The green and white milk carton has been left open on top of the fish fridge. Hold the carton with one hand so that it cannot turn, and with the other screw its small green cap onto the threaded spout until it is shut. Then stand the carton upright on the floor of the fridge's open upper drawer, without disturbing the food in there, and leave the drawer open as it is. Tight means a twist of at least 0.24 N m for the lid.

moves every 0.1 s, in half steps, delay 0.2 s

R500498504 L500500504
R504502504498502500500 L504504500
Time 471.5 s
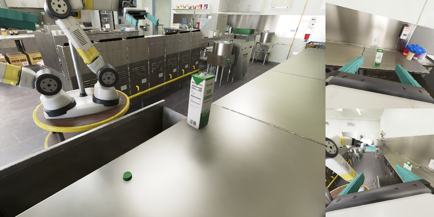C528 R395511413578518560563477426110e280540418 L482513494558532425420502440110e375498491

R510510503494504503460 L511508491500500502486
R522522502488508505460 L522518476
R534534501483514510460 L532528459502498502500
R546548499475520513460 L542540440504498504500
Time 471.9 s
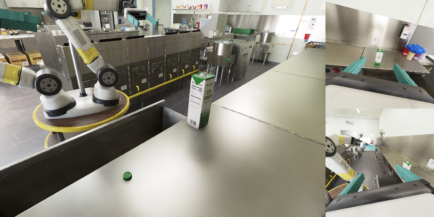C528 R397514412580522556561475425093e280538420 L484515491557533425420502440096e375498490

R558562498466526517478e505450548 L555550424507498505500e512500477
R570576497458530522500e514434561 L562556415507496505500e520496476
R580588494452534527500e530412577 L566560411505496506500e522494482
R584596492449536531500e553396589 L566560411505496508500e529490489
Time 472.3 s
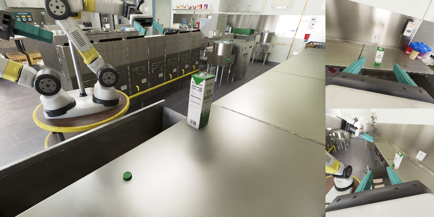C528 R410527411584544533550463422049e281527430 L495526474557538427421502439096e378498486

R583596490449534535500 L566560411507496507500e537486492
R581590482451528535500 L565560409507496505500e546484495
R580584472453522535500 L565560407505496506500e554480501
R576576458457512534500 L563558409505496506500e565478506
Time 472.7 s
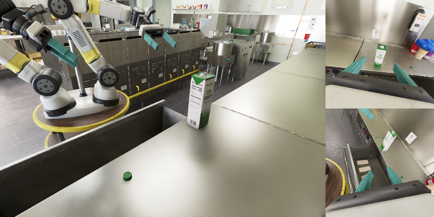C528 R430550407570570488544444430049e298504449 L511541451557545431423501437096e386495485

R571566447463502534500 L562560413507496505500e575478509
R568554433467492533500 L558560420507496505500e584480514
R564546419471484535500 L553560428505496506500e591482521
R561538409477476534500e698488529 L545554443504498504500e587486526
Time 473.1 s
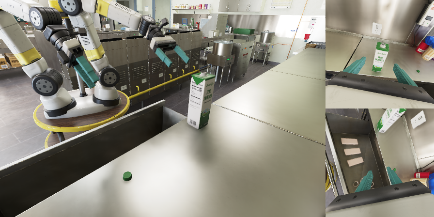C528 R444563396553579470557440444049e332489458 L523553434556551435424500435096e402490487

R561532402481472534500e687512498 L536544458504498504500
R558534398485468534500 L523532472
R558536400489466533500 L512520483
R555538404489464533500 L503510494500500500500
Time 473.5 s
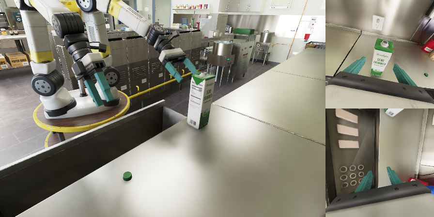C528 R458572375538587467581452467049e372491459 L532563424556554437425500434096e418488493

R551542410491464533500
R546546419493464531500
R541550426493464531500
R532550437495466529500
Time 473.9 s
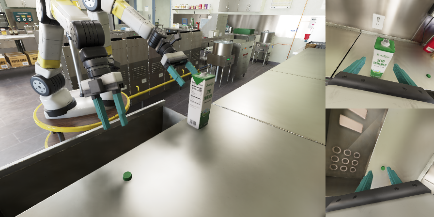C528 R471583353521593471597477497049e398506442 L533565423556554437425500434096e421488494

R525550451498470524500 L498498502
R517544464498476520500
R512536475497482514500
R508524483499486510500
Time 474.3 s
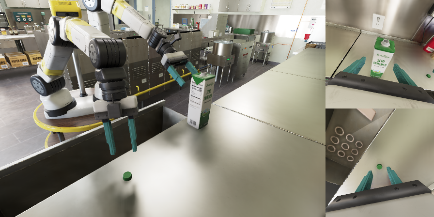C528 R476594343509596473598496518049e410524428 L533565423556554437425500434096e421488494

R503514492501492506500
R500508496500496504500
hold
hold
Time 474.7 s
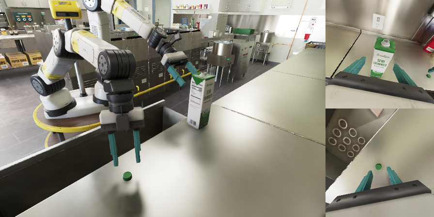C528 R478597341506596474597500524049e414530424 L533565423556554437425500434096e421488494

hold
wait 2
R494496503 L492496503
hold
hold
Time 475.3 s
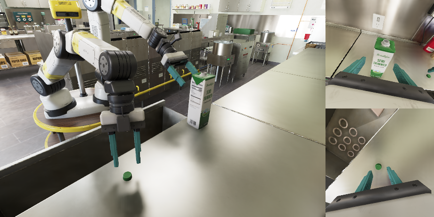C528 R477597341506596473597501524049e413530424 L533565423556554437425500434096e421488494

hold
R496502502 L498502496
R496506500 L499506492
R496514498500500498500 L506516483
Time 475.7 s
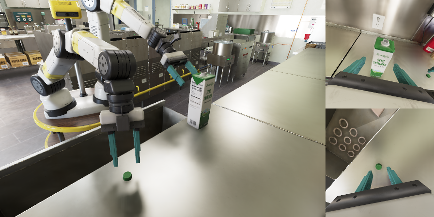C528 R477597341506596473597501524049e413530424 L532565423556554437425500434096e421488494

R494520499 L512522475
R494518499 L514520479
R496512498 L512512483
R494510499 L511508485
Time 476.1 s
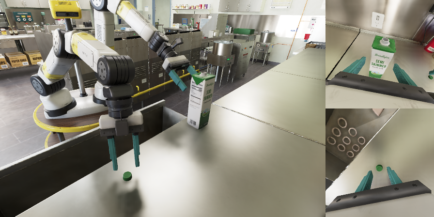C528 R477601340507596473597500524049e413530424 L535569418556554437425500434096e433488502

R496510498 L511510487
R496508498 L509512487500502500500
R496506498 L507512485
R496506498 L507510489
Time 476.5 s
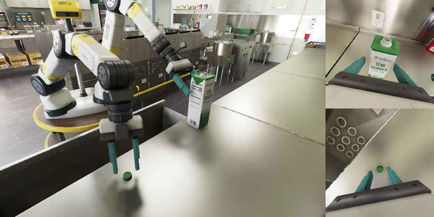C528 R477604339507596473597500524049e413531424 L539573414555555437425499434096e445491510

R498506500 L509508489
R498506500 L509506487
R498508498 L513508485
R498512498498500500495 L516512482500500500495
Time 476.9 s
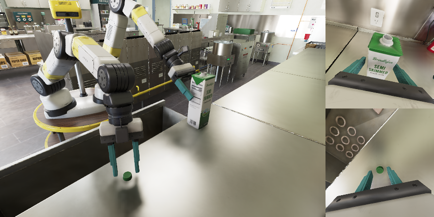C528 R477605339507596473597500524049e414531423 L541576411555555437425500434096e450492507

R498510498 L513512485
R498506500 L507506491
R496504500 L502500498500500498495
hold
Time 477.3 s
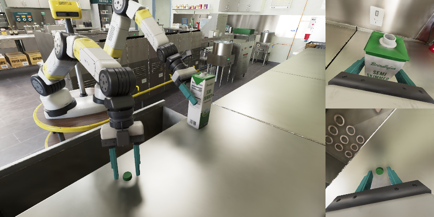C528 R477608338507596473597500524048e414532423 L544579407555555437425500434091e454494504

R496498500500500498495 L498496502500500500495
hold
R496498500500500500495 L498498502500500500495
hold
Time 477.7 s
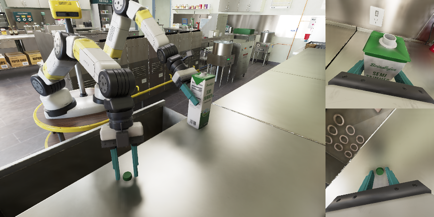C528 R477608338507596473597499524039e414532423 L544579407555555437425500434081e454494503

R498498502500500500495 L496496502500500500495
L496496502
R496498502500500500495 L496496502500500500495
hold
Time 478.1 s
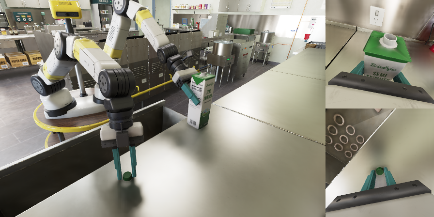C528 R477608338507596473597500524029e414532423 L545579407555555437425500434071e454494503

R496498500500500500495 L496498502500500500495
hold
R496498502500500500495 L496498502500500500495
L496498502500500500504
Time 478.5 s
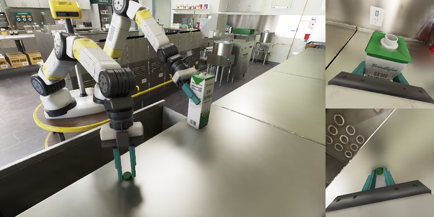C528 R477608338507596473597500524026e414532423 L545579407555555437425500434067e454494503

hold
R498500500500500498504
hold
hold
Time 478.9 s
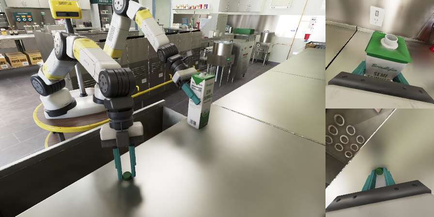C528 R477608338507596473597499524026e414532423 L545579407555555437425500434066e454494503

hold
R496498502
R496494502 L496492502
R496486504 L494486503
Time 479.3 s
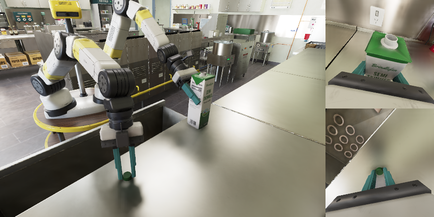C528 R477608338507596473597499524026e414532423 L545579407555555437425500434066e454494503

R495472509500498500500 L492476501
R491462513500496502500 L488466497498502498500
R485460516502490502500 L478466496498506498500
R481462516502486504500 L468470497500508498500
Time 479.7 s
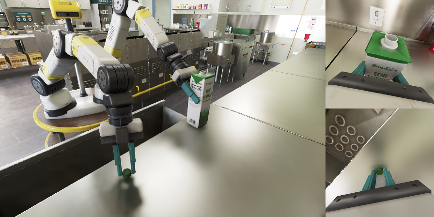C528 R476603340507596473597500525026e413529424 L543576407554555437424500435066e453493505

R477460516502482504500 L459472496500510498500
R474462519505474506500 L449480491500512500500
R468462519505468508500 L441488490498514500500
R464462520505464508500 L430490487498518500500
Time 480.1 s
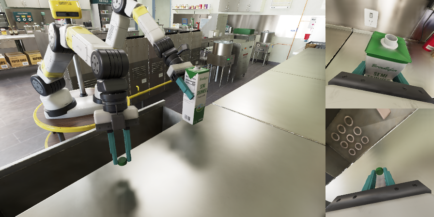C528 R472595343508597476592502539026e408523425 L535572406550555433420500440066e451493511

R456458524507456509500 L418492486500522500500
R452454527507450509500 L410490485500522498500
R448452527509446507500 L402492482498524498500
R446450527509444507500e462474500 L398494480498526500500
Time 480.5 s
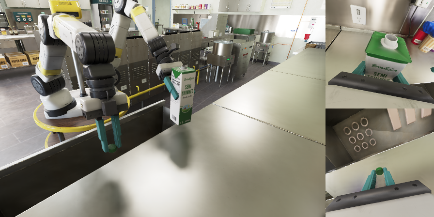C528 R462585348508598484570506571026e400516426 L517572401539555426411500454066e450493519

R447448529509442507500 L398494482500526500500
R449448529507442505500 L398494482500526500500
R446450527506442503500 L396494482498526500500e531518525
R446450527508442503500 L394496482498526500500e534520521
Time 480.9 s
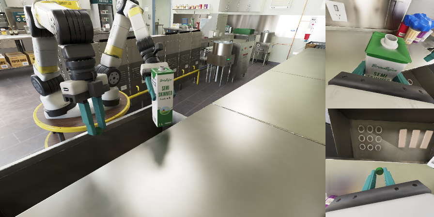C528 R453575354509599492538504592026e390509427 L499572398526555421405500469066e452495526

R447448529508442501500 L398496484500526500500e535518513
R451450531508442499500 L398496482500526500500e537518506
R457456534508442497500 L396496484500526500500e536516498
R470462539508444497500 L398496484500526500500e533514491
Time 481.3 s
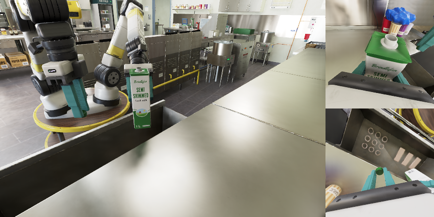C528 R442564360509600502495499600026e380504427 L477572393510555417401500488066e458498530

R487472550508444495500 L404500487500526500500e537514484
R504482558508442495500 L414508488498524500500e536514478
R517490567505442493500 L429522491498524500500
R525496572505442491500 L445536495500524500500
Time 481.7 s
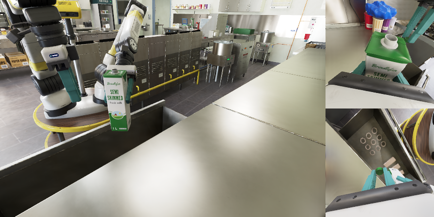C528 R439558370510599511453494588026e375502429 L456574389494555416400500507066e464501527

R529498573507444489500 L466552499500524500500
R529498569507446489500 L480562502500524500500
R526500562507450489500 L488560503502520500500
R521504554507458489500 L494550505502514500500
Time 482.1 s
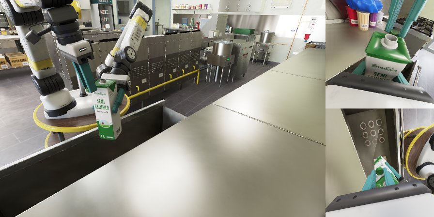C528 R445557385510598520420496560026e374500432 L448585388479554419403500525066e475506520

R514510541505470491500 L494532505500510500500
R505514526502482496500 L494518505500506498500
R501516512500492498500 L496506502
R496516504
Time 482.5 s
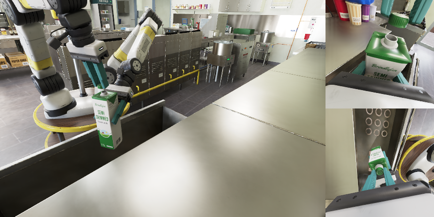C528 R449560394510596525408499539026e374499432 L448594388472554421406500533066e483512517

R496510500 L496496502500500500500
R498506500 L498496502
hold
hold
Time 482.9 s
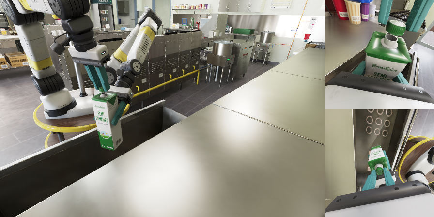C528 R449563394510596526408500538026e373499432 L448594388472555421406500534066e483512517

hold
hold
hold
hold
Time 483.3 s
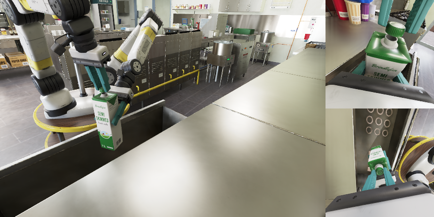C528 R449563394510596525408500538026e373499432 L448594388472555421406500534066e484513517

R498502502
R498504502
R498506502
R498506502
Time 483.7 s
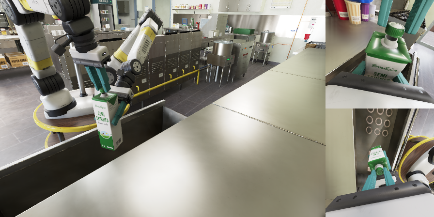C528 R450563394510596525408499538026e373499432 L448594388472555421406500534066e484513517

R498508502
R498508502
R496506500
R496506500
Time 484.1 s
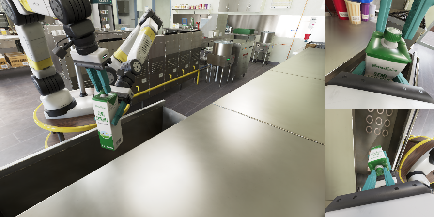C528 R450565394510596525408499538026e374499432 L448594388472555421406500534066e484513517

hold
hold
R496498502500504500500
R496498502500528500500
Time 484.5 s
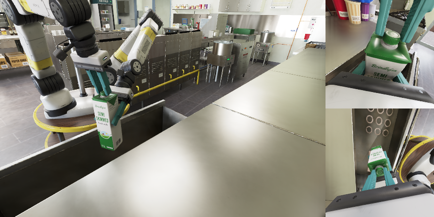C528 R450566394510596525408500538026e373499432 L448594388472555421406500534066e484513517

R498500502500558500500
R498500500500584500500
R498500500500600500500
R498498500500606500500
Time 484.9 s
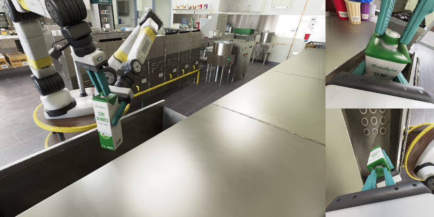C528 R450566394521596517437500578026e368496438 L448594388472555421406500534066e484513517

R498500498500608502500
R498500498502608502500
R496500498502608500500
R496500500500608500500
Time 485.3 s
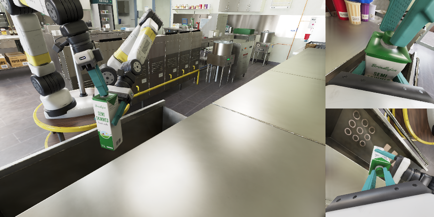C528 R450566394527596496514500599026e362491448 L448594388472555421406500534066e484513517

R496500500500608500500
R496500500500608500500
R496502500500608500500e544504518
R494502501500608500500
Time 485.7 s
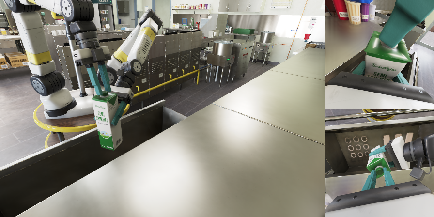C528 R450566394518596479575500566026e363490453 L448594388472554421406500534066e484513517

R494500501500608502500
R494500501500610502500
R494502501500610500500
R494500503500608500500
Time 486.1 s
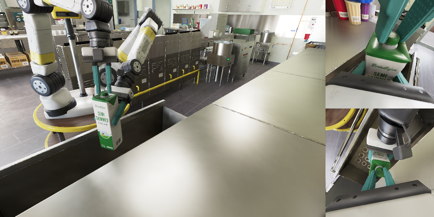C528 R450566393497596473600500490026e375492456 L448594388472555421406500534066e484513516

R492500503500608502500
R494500505500608502500
R494500505498608502500
R494500505498608502500
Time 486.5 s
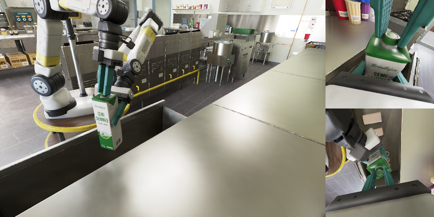C528 R449567393478596484560501420026e391499455 L448594388472555421406500534066e484513516

R494500505500606500500
R496500504500600500500
R496500502500590500500
R496498502500568500500
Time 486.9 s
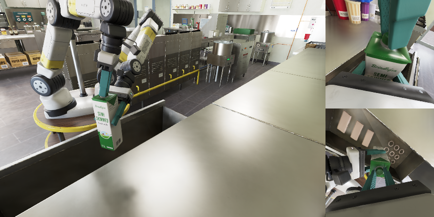C528 R449567394473596504485500401026e401506450 L448594388472555422406500534066e484513516

R496498502500546500500
R496498502500532500500
R498498502500524500500
R496498500500514500500
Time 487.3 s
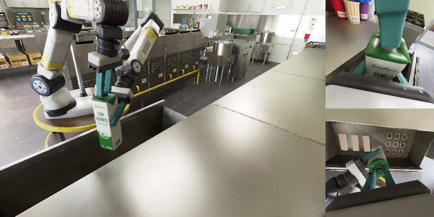C528 R449567394476596514449500414026e403508447 L447594388471555422406500535066e486515517

R496498502500508500500
hold
hold
R496498502500514500490
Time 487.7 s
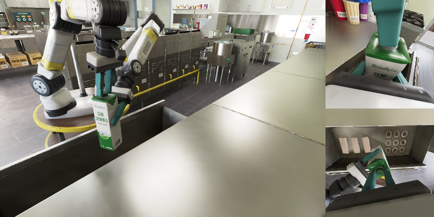C528 R449567394477596515445500417026e403508447 L447594388471555421406501535066e486515517

R496498502500524500500
R496498500500520500500
hold
hold
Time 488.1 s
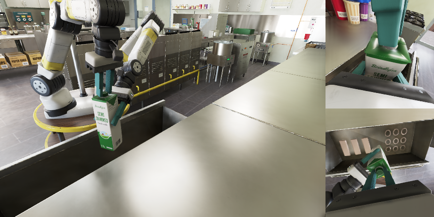C528 R449567394478596518437500423026e403508447 L447594388471555422406500535066e486515517

hold
hold
hold
R498498502500518500500e519512506
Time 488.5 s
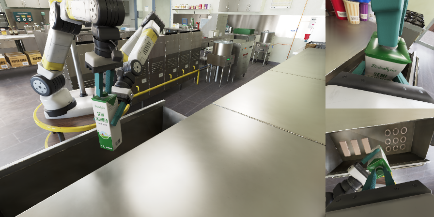C528 R449567394478596518437500423026e403508446 L447594388471555422406500535066e487516517

R498498502500530500500e534520517
R498496502500522500500e527516513
R496496502500510500500e512508503
hold
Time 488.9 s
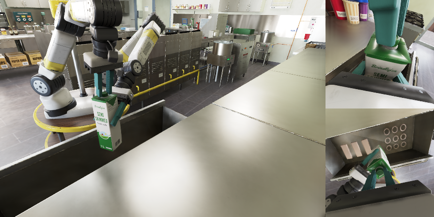C528 R449567394480596520428500431026e407510449 L447594388470555422407500536066e487516517

hold
R496498502500504500519
hold
hold
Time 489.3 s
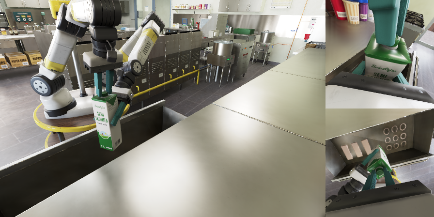C528 R449567394481596520428500431026e408510450 L447594388471554421407501535066e486515517

hold
hold
hold
R498498500
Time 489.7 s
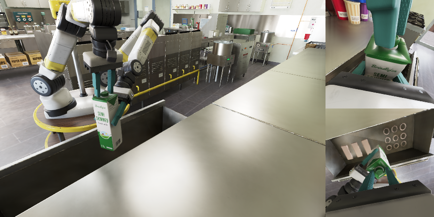C528 R449567394481596520427500432045e407510450 L448594388472555421406500534066e484513517

R498492500 L494500505500504500500
R496484502 L495506507500508500500e571574511
R496476500498502498500 L495514509498514502500e594614513
R489470495495502494540 L489524511498520500500e605650510
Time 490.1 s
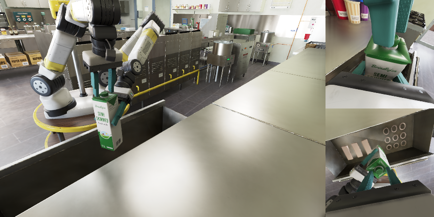C528 R449565394481596520426500432045e407510449 L448596389469555423407500537066e490520518

R485468489491500489500 L489538513498524500500e597666500
R476470484486500485500 L489552513500526502500e576662492
R472476479482500480500 L491568509500522502500
R467482473480500476500 L492580505500516502500
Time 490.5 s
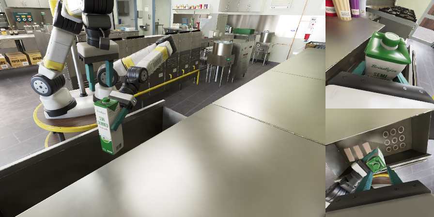C528 R447559392488598514426501433072e402505452 L446604391457555428414500551066e510552520

R465486471478500476500e444462540 L494588505500508500500
R467486471478502476500e450468543 L496596504500504500500
R467484473477502474500e448470543 L498598504
R465482471477502474500e444474542 L498598502
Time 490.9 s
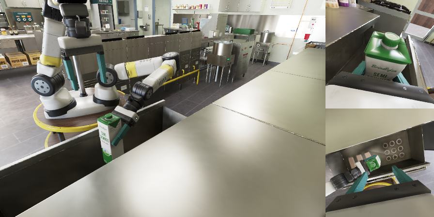C528 R440556385506600498426504433085e388496461 L446625391451554432419500558066e515570516

R465482471476500476500e443476538 L496592502
R467484471476500476500e443480534 L498584504
R467484471477502474500e443484532 L498568504
R465482471477502474500e445486530 L498550504
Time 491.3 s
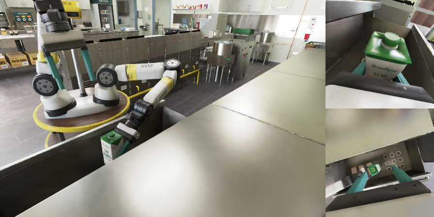C528 R433552379525595481427506432085e374491469 L446646391450554432419500559066e516580512

R467482475480500478500e457490528 L498532502
R472484479482500482500e472496525 L498516502
R476488484486502485500e484498520 L498502502
R483492492491502491500e487498509
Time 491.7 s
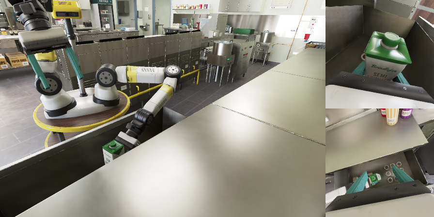C528 R427549372542584466428509432085e364488476 L446655391451554432419499558066e516587511

R490496497e492498501 L498496502
R494498499498500498500e498500496
hold
hold
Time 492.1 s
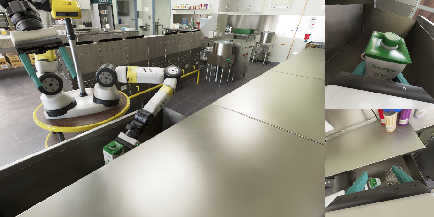C528 R425548371544582464428509432085e362488478 L446656391451554432419499558066e516587511

hold
L496498502
L496502502
L498506502
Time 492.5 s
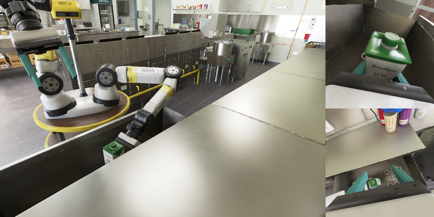C528 R426548371545582464428509432085e362488478 L446656392451554432419499558066e516587511

L498506502
L498506502
L498506500
L498506500
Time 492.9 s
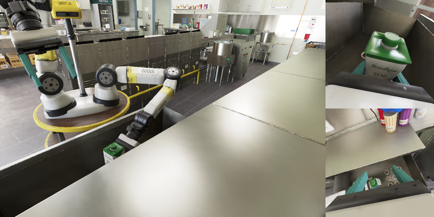C528 R426548371544582464428509432085e362488478 L446658392451554432419499558066e516589511

L496506502
L498496502
hold
hold
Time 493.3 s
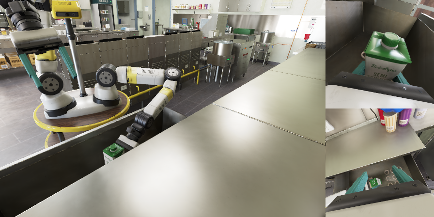C528 R425548371544582464428509432085e362488478 L446659391451554432419500558066e516590511

hold
hold
hold
L496498500500500500526
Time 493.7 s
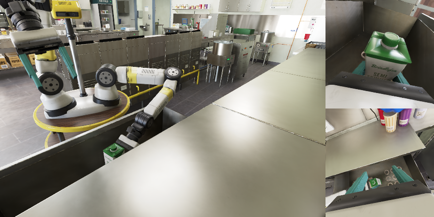C528 R426548371545582464428509432085e362488478 L446659391451554432419499558066e516589510

hold
L496498502
hold
L496498502500500500500
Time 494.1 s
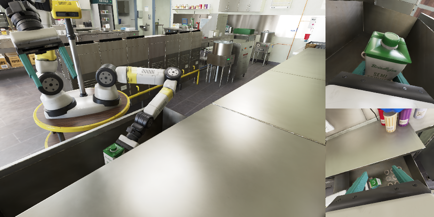C528 R426548371544582464428509432085e362488478 L446659391451554432419500558066e516589510

hold
hold
L498496502
L501490506
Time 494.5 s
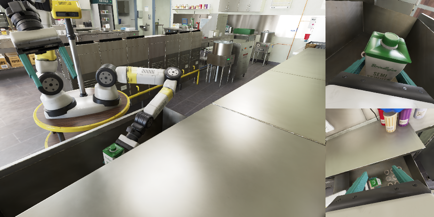C528 R426548371544582464428509432085e362488478 L446659392451554432419499558092e516589510

L505480512
L510470517
L512458523
L515450525
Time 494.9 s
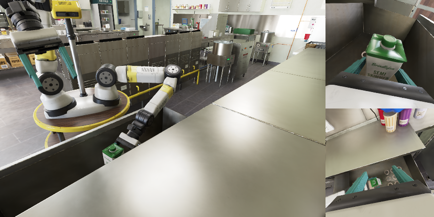C528 R426548371544582464428509432085e362488478 L447655394451554432419499558092e516582512

L512438523
L510426519
L506414516
L503406510
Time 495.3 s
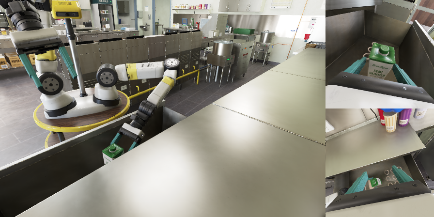C528 R426548371544582464428509432085e362488478 L451639399451555432419499558092e515576522

L501400508
L503398508
L503398508
L503398508
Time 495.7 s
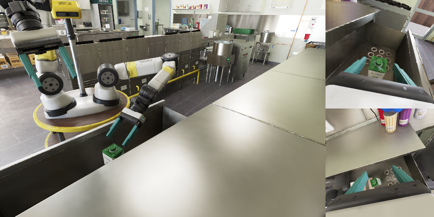C528 R426548371544582464428509432085e362488478 L452620401451555432419500558092e512568529

L503404508
L503416506
L500438504
L498460502
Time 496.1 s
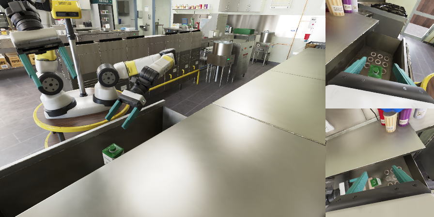C528 R426548371544582464428509432085e362488478 L453598402451555432419500558092e510562533

L498478502
hold
hold
hold
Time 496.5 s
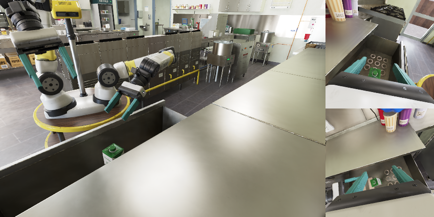C528 R426548371544582464428509432085e362488478 L453594403451555432419499558092e510561534

hold
hold
L498500500
hold
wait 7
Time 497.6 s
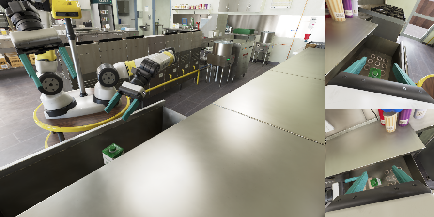C528 R426548371544582464428509432085e362488478 L453595403451554432419499558092e510562534

hold
hold
hold
hold
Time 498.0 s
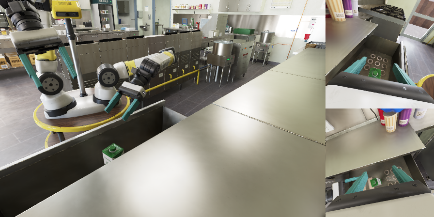C528 R426548371544582464428509432085e362488478 L453595403451554432419499558092e510562534

hold
hold
hold
hold
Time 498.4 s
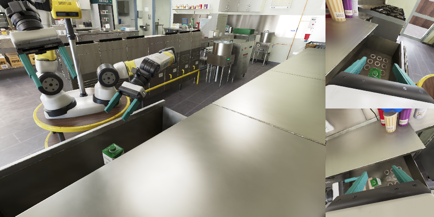C528 R426548371544582464428509432085e362488478 L453595403451554432419499558092e510562534

done
